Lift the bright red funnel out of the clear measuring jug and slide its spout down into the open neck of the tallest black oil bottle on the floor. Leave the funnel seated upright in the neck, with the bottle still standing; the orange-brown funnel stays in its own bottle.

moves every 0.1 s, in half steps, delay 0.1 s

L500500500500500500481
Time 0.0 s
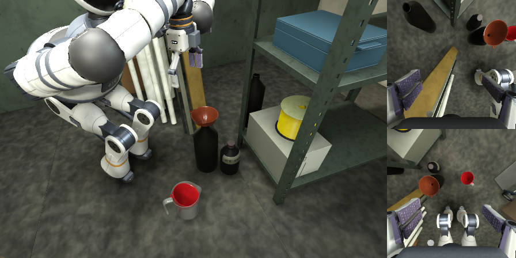C543 R489580399500600500454500411120e456536342 L502584491500600500454500411120e501547426

R505498493 L501504498497502501500
R512494479 L499510496495502502463
R526488456 L501522490489506507500
R539482431 L501536484483508511460e506504506
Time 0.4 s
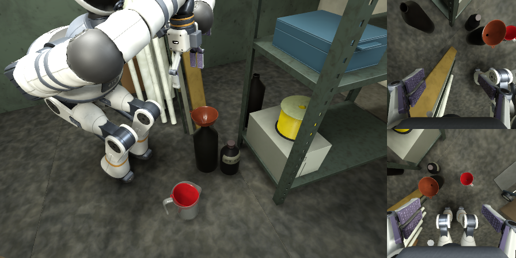C543 R492579395500600500454500411120e455536340 L502586490498600496453496412084e502548427

R549478415 L500548475478512516478e502492505
R553476408 L495558466473516516477e497478501
R549478415 L491562459471518515500e497478503
R541480430 L485560452471518515500e498484506
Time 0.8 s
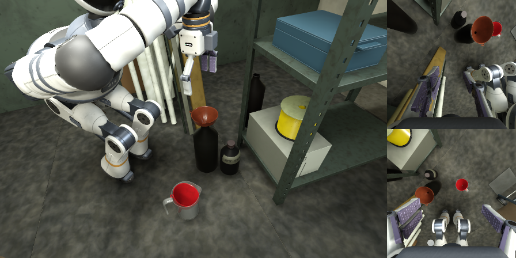C543 R501575380499600501454501411120e453537336 L501596484487597482447478418045e502546428

R531484447 L479558444469518515500e497488501
R520490467 L475554438469518515500e497486503
R510494482 L466550433468520512500e494484498
L461548425468520512500e491480497
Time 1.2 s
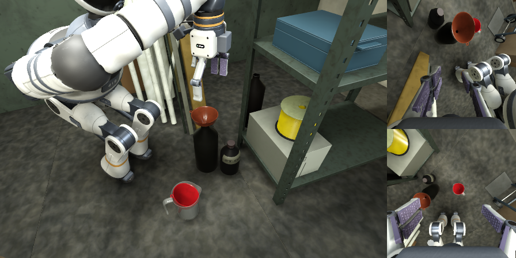C543 R506572370499600501454500411120e452536335 L497608473473589464441455433045e502544428

L457544424469520510500e491492490
R500500500 L455538423472518507500e488484492
L452534424475516506500e487488489
L453530422475516504500e485482488
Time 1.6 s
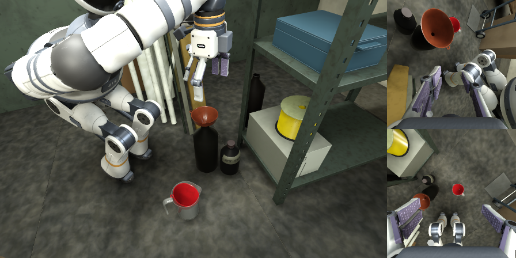C543 R506572369500600500454500411120e452536335 L487618455460577450436438455045e499540426

R500500500 L450530419478516501500e482474492
L449530415479516499500e481474493
L448530412480516497500e484472497
L448528412482514496500e487468502
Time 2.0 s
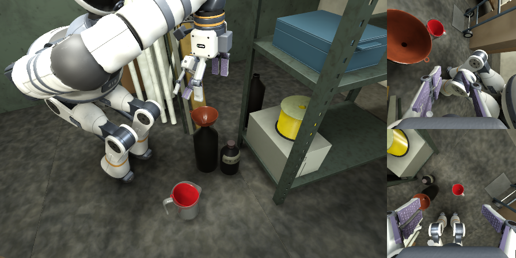C543 R506572369500600500454500411120e452536335 L476624438453569444432432473045e495536424

L449528410486514493500e490464509
L451532409488514492500e496470511
L454534408491514489500e497478509
L456538406494514485500e498488506
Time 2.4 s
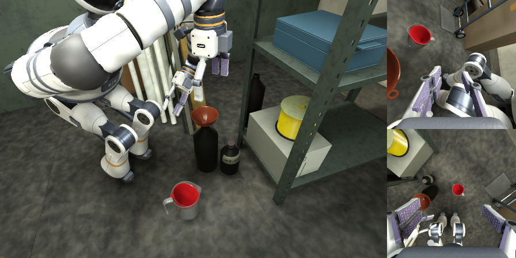C543 R506572369500600500454500411120e452536335 L466631419451566443427433486045e494531426

L461544404497514484500e503500503
L468548404500514483500e505512498
L475554407505514480500e505524493
L482560411507514479500e505532487
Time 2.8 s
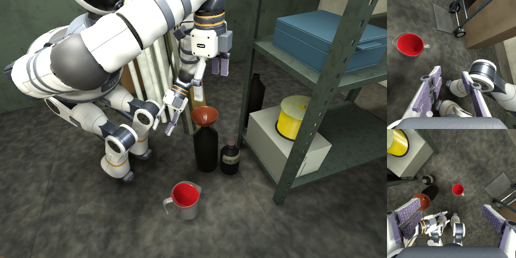C543 R506572369500600500454500411120e452536335 L458641400452571448419442495045e494533425

L490564418510512478500e507542486
L500566426512512479500e500548477
Re500498500 L508568435514512477500e483546464
L513568443516512478500e475544462
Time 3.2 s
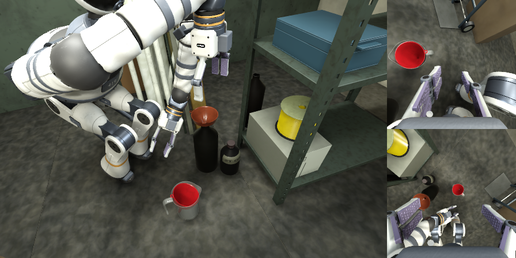C543 R506572369500600500454500411120e452536335 L457654385458581459411454500045e494542421

L516562455515510480500e491548478
L516556467516508484500e530566517
L516546472513506486500e571604563
L526540475512504485500e564608567
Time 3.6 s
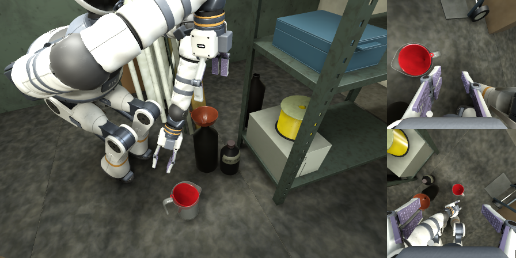C543 R506572369500600500454500411120e452535335 L458665377465589470407464502045e500557424

L533544478514504484500e520582528
L531552477517506483500
L527552478516508484500
L523546483515508486500
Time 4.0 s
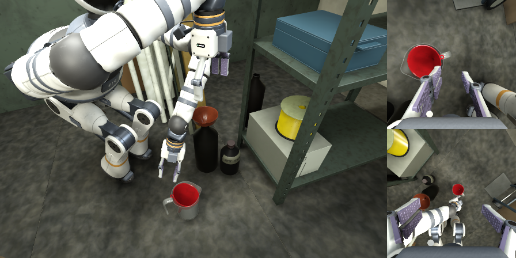C543 R506572369500600500454500411120e452535335 L464674372474595481403474503045e501572425

L517534487513506488500
L511520491510504491500
L506510496
L503504499
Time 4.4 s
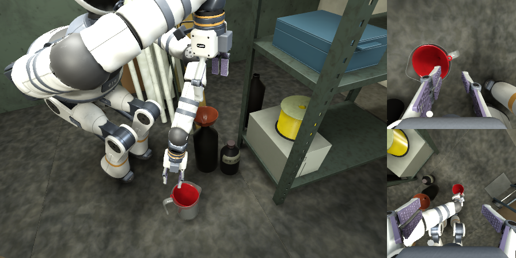C543 R506572369500600500454500411120e452535335 L467679370479597489402479505045e496576422

hold
hold
L501502498500500500477
L505506493500498500500
L508514490
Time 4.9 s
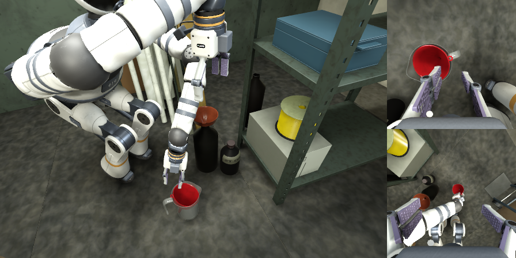C543 R506572369500600500454500411120e452535335 L467680370479597489402479505045e496577422

L509528486501496498500
L507540486501494496500
L502542488
L497538490
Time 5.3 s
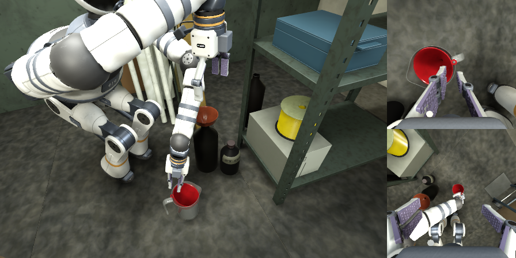C543 R506572369500600500454500411120e452535335 L469686367480597489402480501022e492584421

L496532494
L497526497
L498518499
L498510499
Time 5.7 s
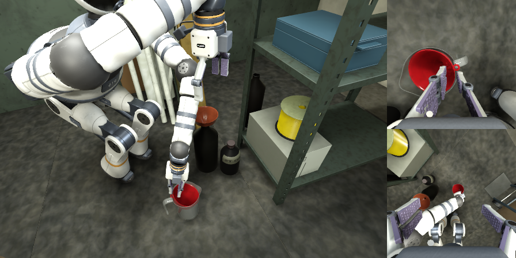C543 R506572369500600500454500411120e452535335 L468692366481598489402481501022e488589420

hold
hold
hold
L501500498500498500478
hold
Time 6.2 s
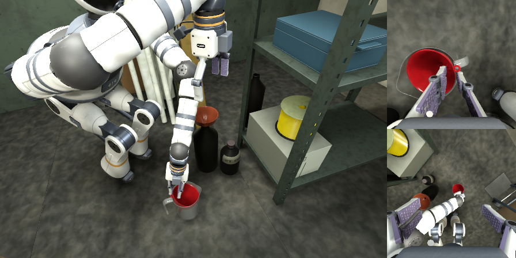C543 R506572369500600500454500411120e452535335 L468693366481598489402481501022e488589420

L500500500
hold
hold
hold
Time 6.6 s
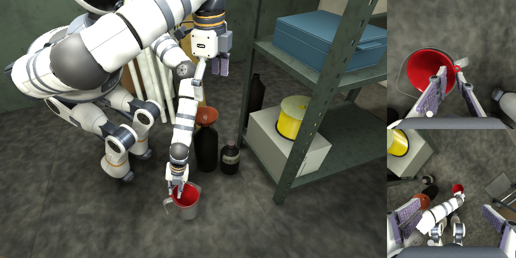C543 R506572369500600500454500411120e452535335 L468693366481598489402481500008e488589420

hold
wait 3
L500496500
L500490500
L500480500
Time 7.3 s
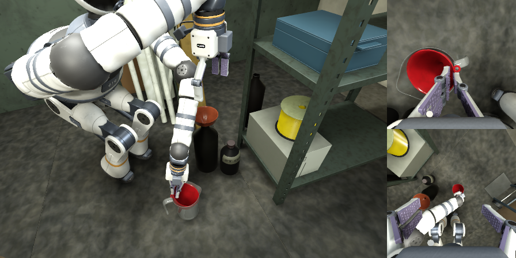C543 R506572369500600500454500411120e452535335 L468692366481598489402481500006e488589420

L500472500
L500472500
L500476500
hold
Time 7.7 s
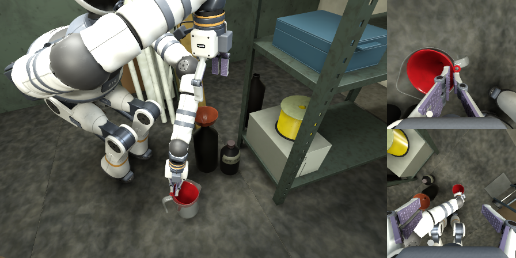C543 R506572369500600500454500411120e452535335 L468687366481598489402481500006e491584420

hold
hold
hold
L503500499
L503504499
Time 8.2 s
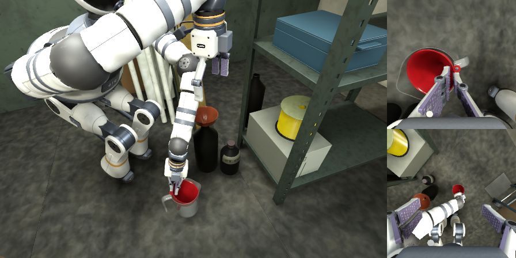C543 R506572369500600500454500411120e452535335 L467686366481598489402481500006e491583420

L500510500
L497516501
L500520500e492526506
L500522500e491528507
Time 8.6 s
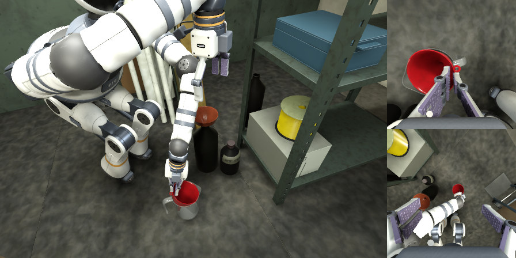C543 R506572369500600500454500411120e452535335 L467689366481598489402481500006e490586420

L500520500e492522504
L500514500e494512500
hold
L500502500
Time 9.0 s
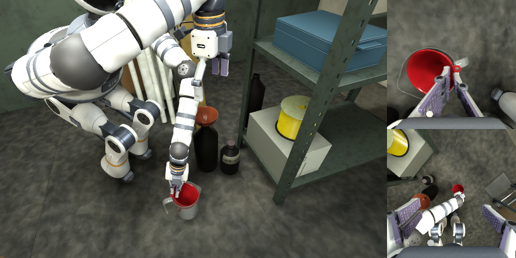C543 R506572369500600500454500411120e452535335 L468692366481598489402481500006e488590421

hold
hold
hold
R502514494499500497460
R504532489498498493460
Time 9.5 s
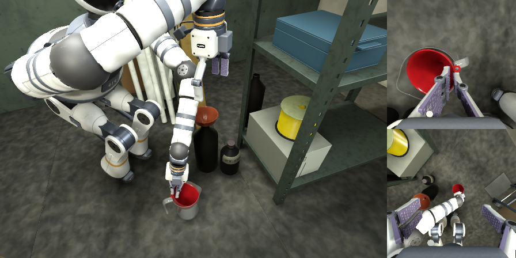C543 R506572369500600500454500411120e452536335 L468692366481598489402481500006e488590421

R508560477498494487460
R511582468496490480500
R511598457495488477500
R509604455495488477460
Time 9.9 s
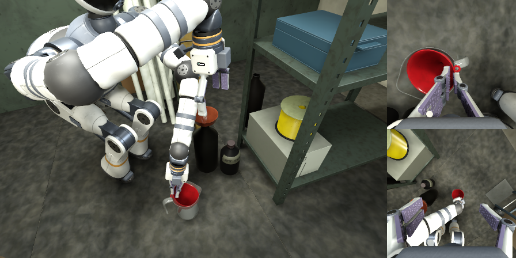C543 R508583365508600498457502410105e449541329 L468692366481598489402481500006e488590421

R506604453495488477479
R504606451495488477500
R503604450497488478500e453566454
R501604449496486480500e451566460
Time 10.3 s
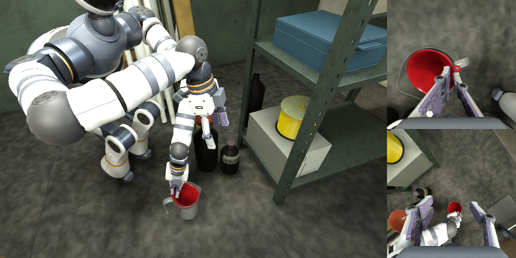C543 R509607355526596496467505406079e439556316 L468692366481598489402481500006e488590421

R496602450495486479500e449562465
R494602449495486479500
R492602449496488482500
R489604447496488482500
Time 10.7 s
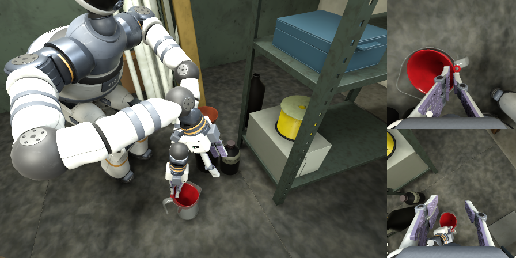C543 R508628345539592496477506403059e429568309 L468692366481598489402481500006e488590421

R486602449495488483500
R482602447495486483500
R480602449495486483500e449554493
R475602451495486483500
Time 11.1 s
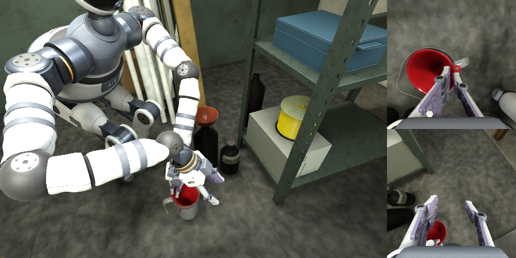C543 R505648335550587498487505401059e419577307 L468692366481598489402481500006e488590421

R470602452496488486500
R465600454496488486500
R458600458496488488500
R452598462496488488500
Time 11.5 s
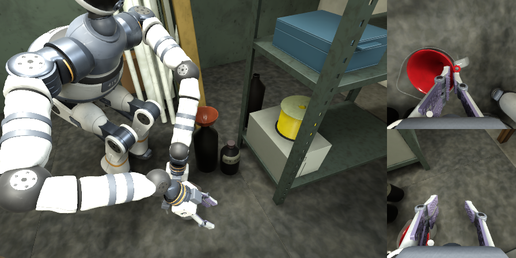C543 R499669326558581501496503400060e411586308 L468692366481598489402481500006e488590421

R442594471498486489500
R433590481498486489500
R422578494497488490500
R413568506496488492500
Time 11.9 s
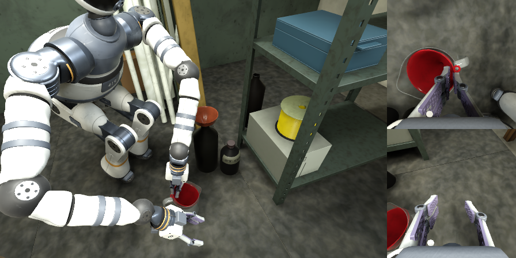C543 R487687322564577506507502400059e401596311 L468692366481598489402481500006e488590421

R410550522498488493500
R410534534500488494500
R411518548500488494500
R413506556500488494500
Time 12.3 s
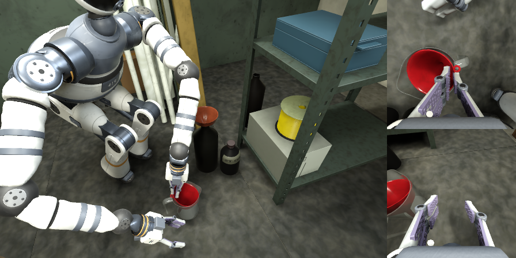C543 R469696327566574511516500401059e384603316 L468692366481598489402481500006e488590421

R416494564500488494500
R419486569500486494500
R425480576501486496500
R436482579503488497500
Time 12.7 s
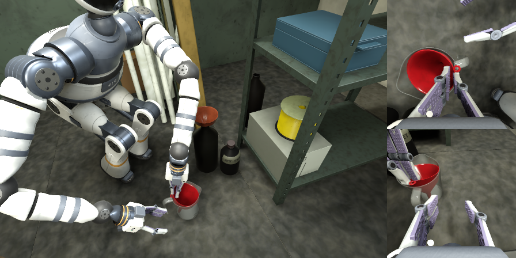C543 R452695340568572517525499403060e367602321 L467692366481598489402481500006e488590421

R476500576
R516522569501498498500e501544539
R539534554e524552534
R536534536e531544526
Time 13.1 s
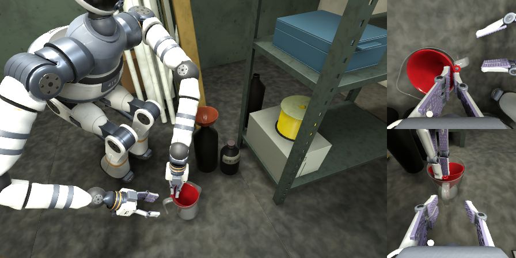C543 R449696354568571520529500404059e365609328 L467692366481598489402481500006e488590421

R531530519e530530517
R525524513e528522512
R517516506e519514507
R509510503e511508504
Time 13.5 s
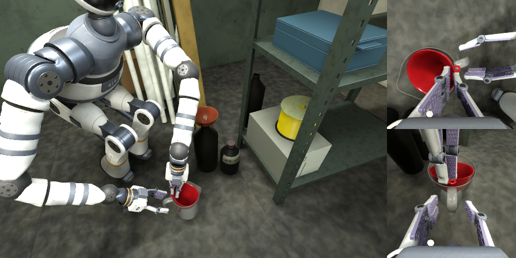C543 R454701358568571520529499404059e370613331 L467692366481598489402481500006e488590421

Re504504501
hold
hold
R500500500500500500460
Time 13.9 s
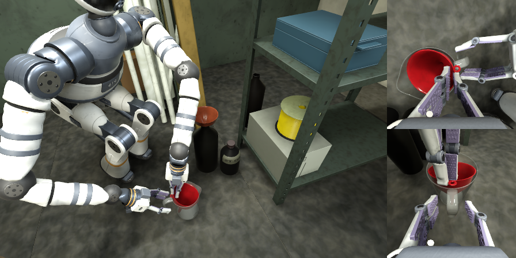C543 R455703359568571520529500404060e371615331 L467692366481598489402481500006e488590421

R500500500500500500460
R500500500500500500460
hold
R500500500500500500460
R500500500500500500465
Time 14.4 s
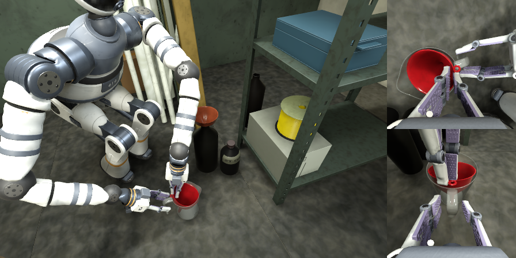C543 R455703359568571520529500404023e371614331 L468692366481598489402481500006e488590421

hold
hold
hold
hold
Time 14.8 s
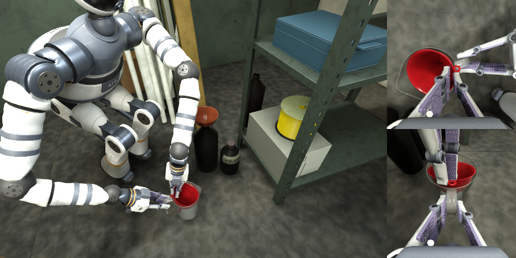C543 R455703359568571520529500404021e371614331 L467692366481598489402481500006e488590421

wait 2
L500496500
L500490500
L501478498
R500502500500500500500 L501470498
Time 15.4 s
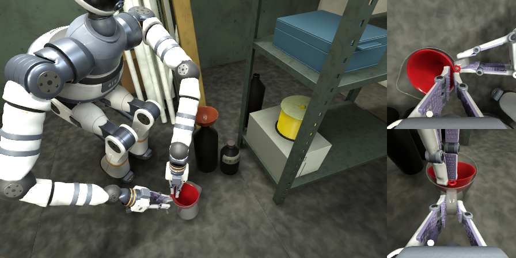C543 R455703359567571520529500404021e371614331 L467691366481598489402481500006e489588420

L502474501
L499480502
L500488500
hold
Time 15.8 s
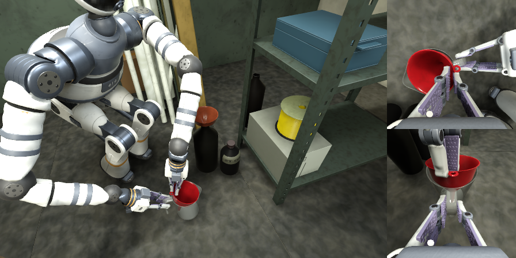C543 R455703359568571521529500404021e371614331 L468687366481598489402481500006e491584420

hold
hold
R500500500500500500539 L500492500
L500482500
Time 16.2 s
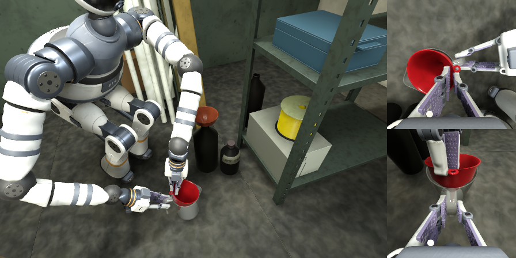C543 R455703359567571521529500404021e372614331 L468686366481598489402481500006e492583420

L500466500
L499448502
L506422508
R498500499 L512402519e540416520
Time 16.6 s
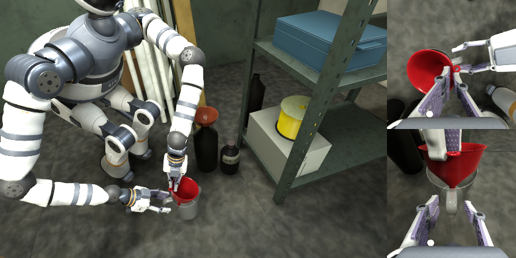C543 R455703359568571521529500404060e371614331 L468676367481598488402481500006e495573420

R494494498 L523398538
R489488496 L532406555
R477474492 L540422569
R468464489 L542436574
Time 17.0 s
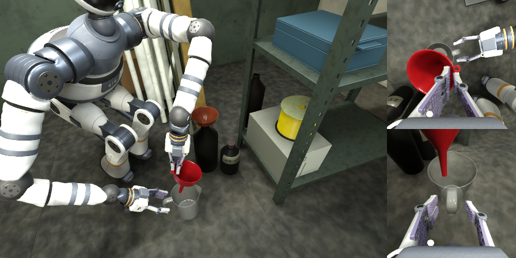C543 R453700358567571521529500404060e369612330 L474657377482598488402481500006e504555429

R460452488 L541454571
R456448487 L534468561e530474561
R460452488 L525482543e520486545
R470460489 L516490527
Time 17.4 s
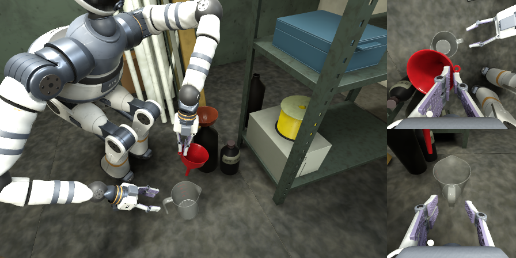C543 R445690356567571521529500404060e361603326 L481649388481597488402481500006e510547441

R481472493 L508496513
R489482496
hold
hold
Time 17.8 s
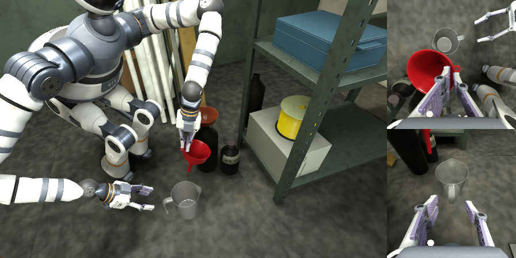C543 R442686355567571521529500404060e358599325 L482649390481598489402481500006e511546443

R500500500
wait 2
R501496498 L500496500
R501488498e504486495 L500486500e489472490
R501474498e507472492 L502472501e477448481
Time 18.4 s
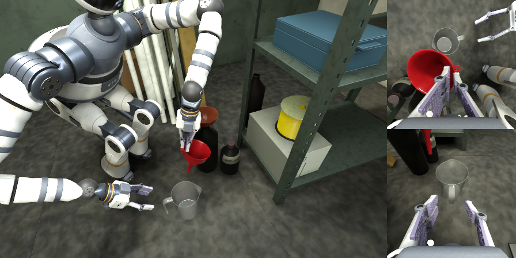C543 R442686355568571521529500404060e358599324 L482648390481598489402481500006e511546443

R502460501e510458491 L503458499e471432481
R502450501e510448489 L502450501e472432488
R500440500499500497500e512438485 L503440499499500497500e473426493
R501444498e511438487 L500442500e476432496
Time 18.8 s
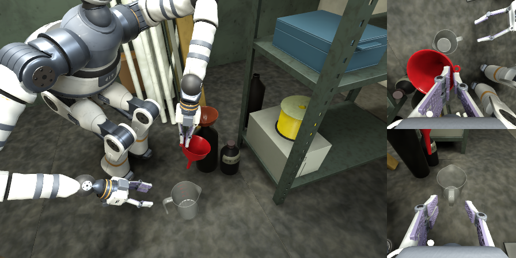C543 R442677354568571520529500404060e359588322 L482639390481598489402481500006e505530440

R500450500e509446493 L500450500e480442497
R501456498e508450494 L500456500e482450498
R500460500e508454496 L501460498e485456499
R500458500e508452496 L500458500e485456499
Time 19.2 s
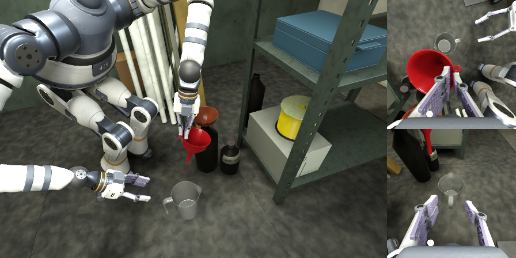C543 R443666354569570520529499404060e361577320 L482629390482598488402482500006e501519439

R500458500e508452496 L500458500e485454499
R500458500e508452494 L500456500e485454499
R500460500e508456496 L500460500e488458498
R500460500e508452494 L500458500e487458500
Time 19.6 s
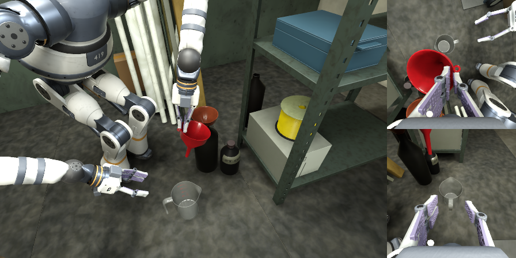C543 R443658354569570520529499404060e363568320 L482620390482598488402482500006e498511439

R497458501e510452495 L500458500e488456498
R498458499501500503500e513450494 L500458500e486456497
R497458501e515448493 L499460502e487456495
R500464500e517452493 L499464502e487458494
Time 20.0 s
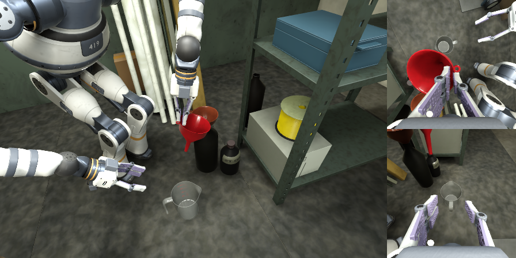C543 R442649354568570520529499404060e365558319 L482612390482598488402482500006e496502439

R497472501e518458496 L497472501501500503500e488466492
R497486503e521474495 L500486500e491482490
R497496501e515486493
hold
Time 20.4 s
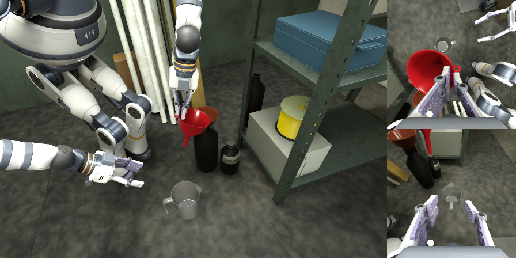C543 R442645355568570520529500404060e369552318 L482607390480597489402480500006e494497437

hold
L500498500
hold
L501498503
L506492508501500498500
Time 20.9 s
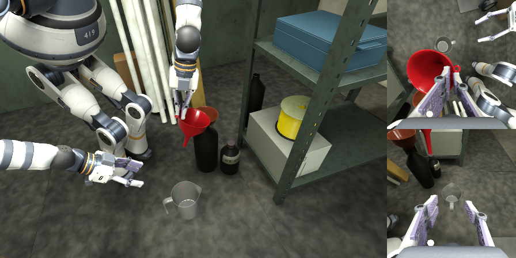C543 R442645355568570520529500404060e369552317 L482607390481597489402481500006e494497437

L513482517
L526472534501502496500
L540462554502502494500
L548458574503500492500
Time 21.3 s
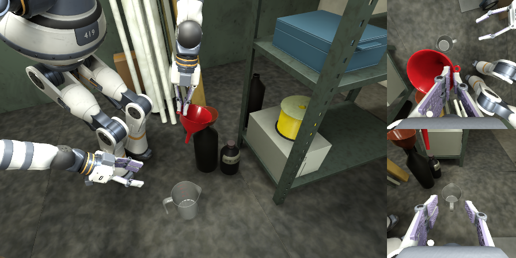C543 R442645355568570520529500404060e369552317 L486604395483598489402483501006e495491443

L553458586503500492500
L549464596505500493500
L545470602505500493500
L541480607505500491500
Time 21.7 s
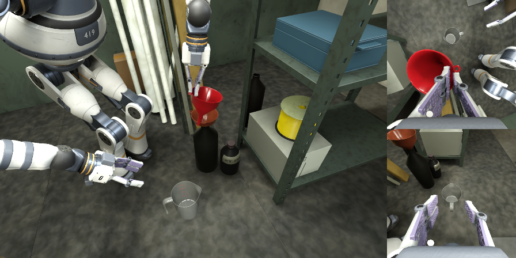C543 R442645355568570520529500404060e369552317 L495596410487599490401487501006e496484453

L536490610505500491500
L531500610505502491500
L528506614505502491500
L529514612505500491500
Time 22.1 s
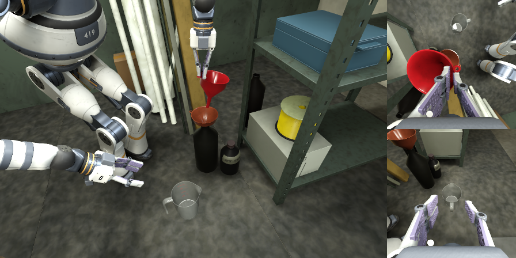C543 R442645355568570520529500404060e369552317 L503594434494599492400494501006e496476470

L531520612505500491500
L533524611505500493500
L538526609505500491500
L549528604505500491500e509522558
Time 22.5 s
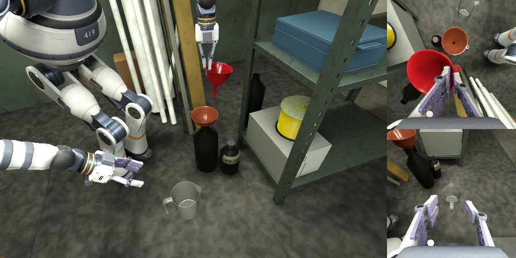C543 R442645355568570520529500404060e369552317 L509598457499600493400499501006e497477481

L558528596505500491500e508528568
L570524592505500491500e506538580
L581520583506500489500e500540578
L593512573506500489500e498544571
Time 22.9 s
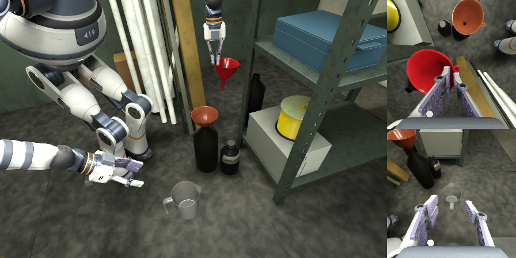C543 R442645355568570520529500404060e369552317 L521603475504600496400504501006e498485497

L602506561503500491500e499548557
L606496548503500491500e501544539
L603492538503500491500
L592488528503500491500
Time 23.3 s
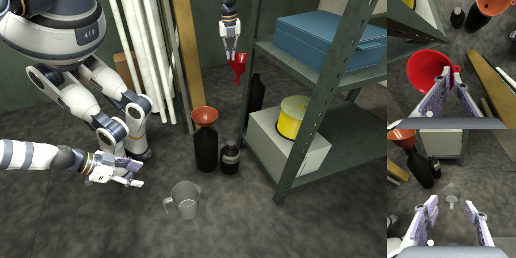C543 R442645355568570520529500404060e369552317 L540604486509600498400509501006e498494507

L574490519503500492500
L552492510503500492500
L532494505
L516496501
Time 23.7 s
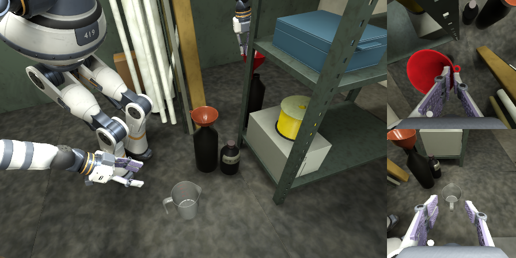C543 R442645355568570520529500404060e369552317 L553602489513599499401513501006e500499506

hold
L502500501
hold
hold
L502500505
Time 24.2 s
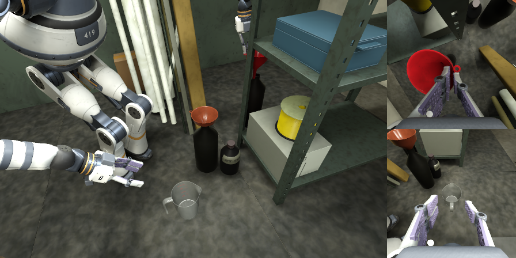C543 R442645355568570520529500404060e369552317 L555602490514599499401514501006e500499506

L504500512
L512500527
L519498543
L523500557
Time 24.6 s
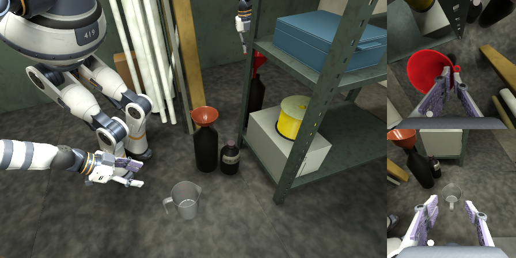C543 R442645355568570520529500404060e369552317 L556602493514599499401514501006e499501509

L524500564
L526502566
L526504564
L520518547
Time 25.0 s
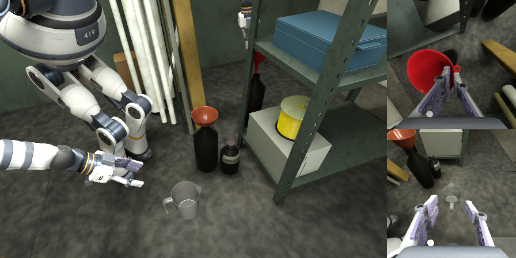C543 R442645355568570520529500404060e369552317 L561602506513599499401513501006e499507512

L510532525
L504546508
L502548501
L503548499
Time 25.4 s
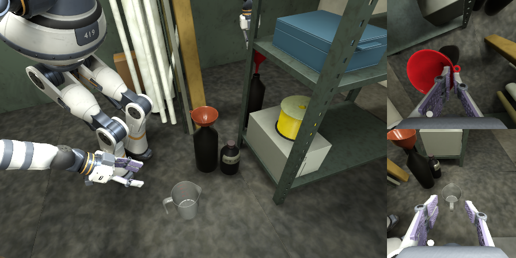C543 R442645355568570520529500404060e369552317 L563609511513599499401513501006e500514510

L500548500
L499544502
L500538500
L500530500
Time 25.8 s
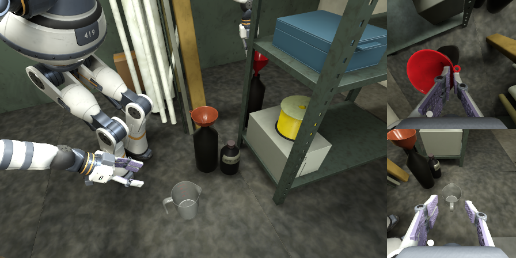C543 R442645355568570520529500404060e369552317 L563617511513599499401513501006e501520508

L500526500
L500518500
L500512500
hold
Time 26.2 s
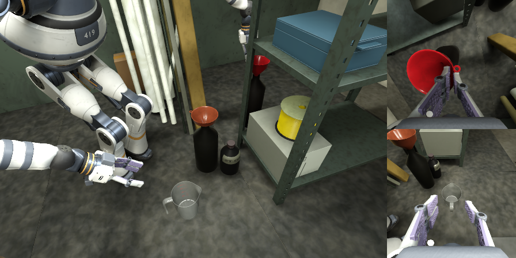C543 R442645355568570520529500404060e369552317 L563623511514599499401514501006e502525506

L500502500
hold
hold
L500500500500498500524
hold
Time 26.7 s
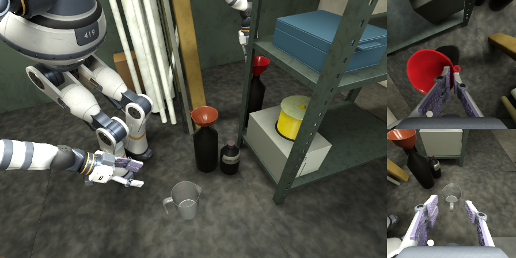C543 R442645355568570520529500404060e369552317 L563624511514599499401514501006e502526506

L500500500500500500500
hold
hold
hold
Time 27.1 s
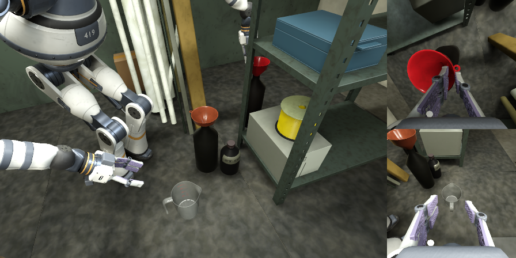C543 R442645355568570520529500404060e369552317 L563624511514599499401514501030e502526506

hold
L500494500
L500486500500500500540
L500470500
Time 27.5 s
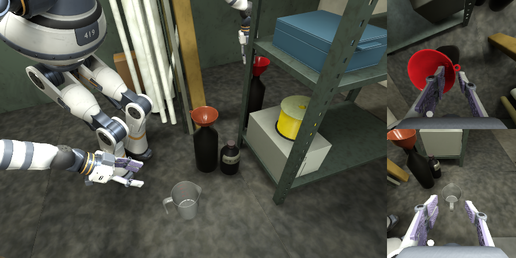C543 R442645355568570520529500404060e369552317 L563622511514599499401514501041e502524506

L498452499
L492436497
L485428495
L475432491
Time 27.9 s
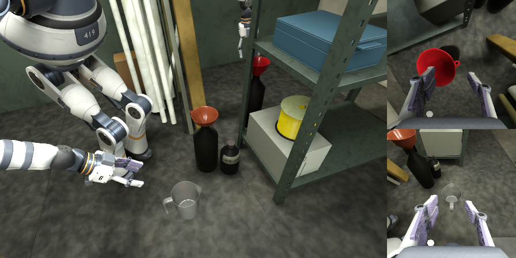C543 R442645355568570520529500404060e369552317 L562611510514599499401514501070e500513511

L468440489e471438534
L466452488e475452529
L465464490e479462523
L473478493e482472515
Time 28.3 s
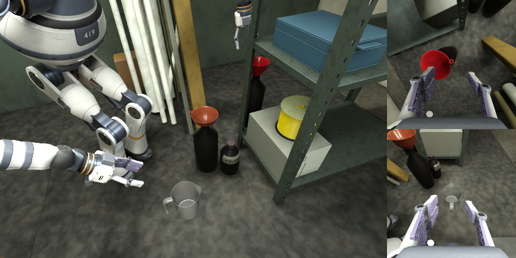C543 R442645355568570520529500404060e369552317 L556600508515599499401515501070e495502517

L480486495e490486511
L491492497
hold
L498500499
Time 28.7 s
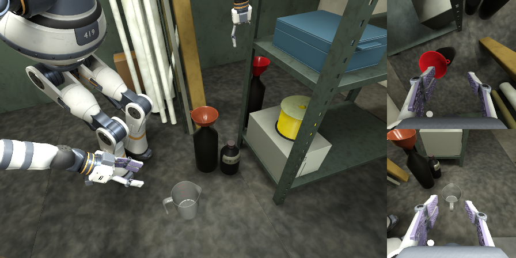C543 R442645355568570520529500404060e369552317 L553598507514599499401514501070e493500519

hold
hold
hold
hold
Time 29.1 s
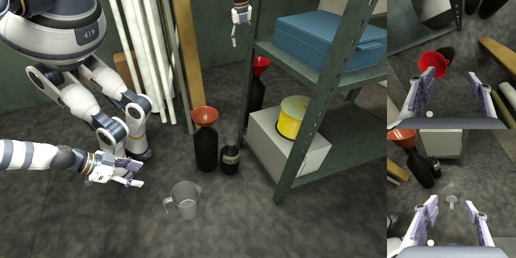C543 R442645355568570520529500404060e369552317 L553598507514599499401514501070e493500519

hold
hold
hold
hold
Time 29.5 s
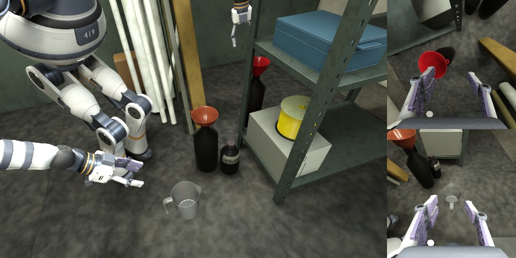C543 R442645355568570520529500404060e369552317 L553599507514599499401514501070e493500519

done
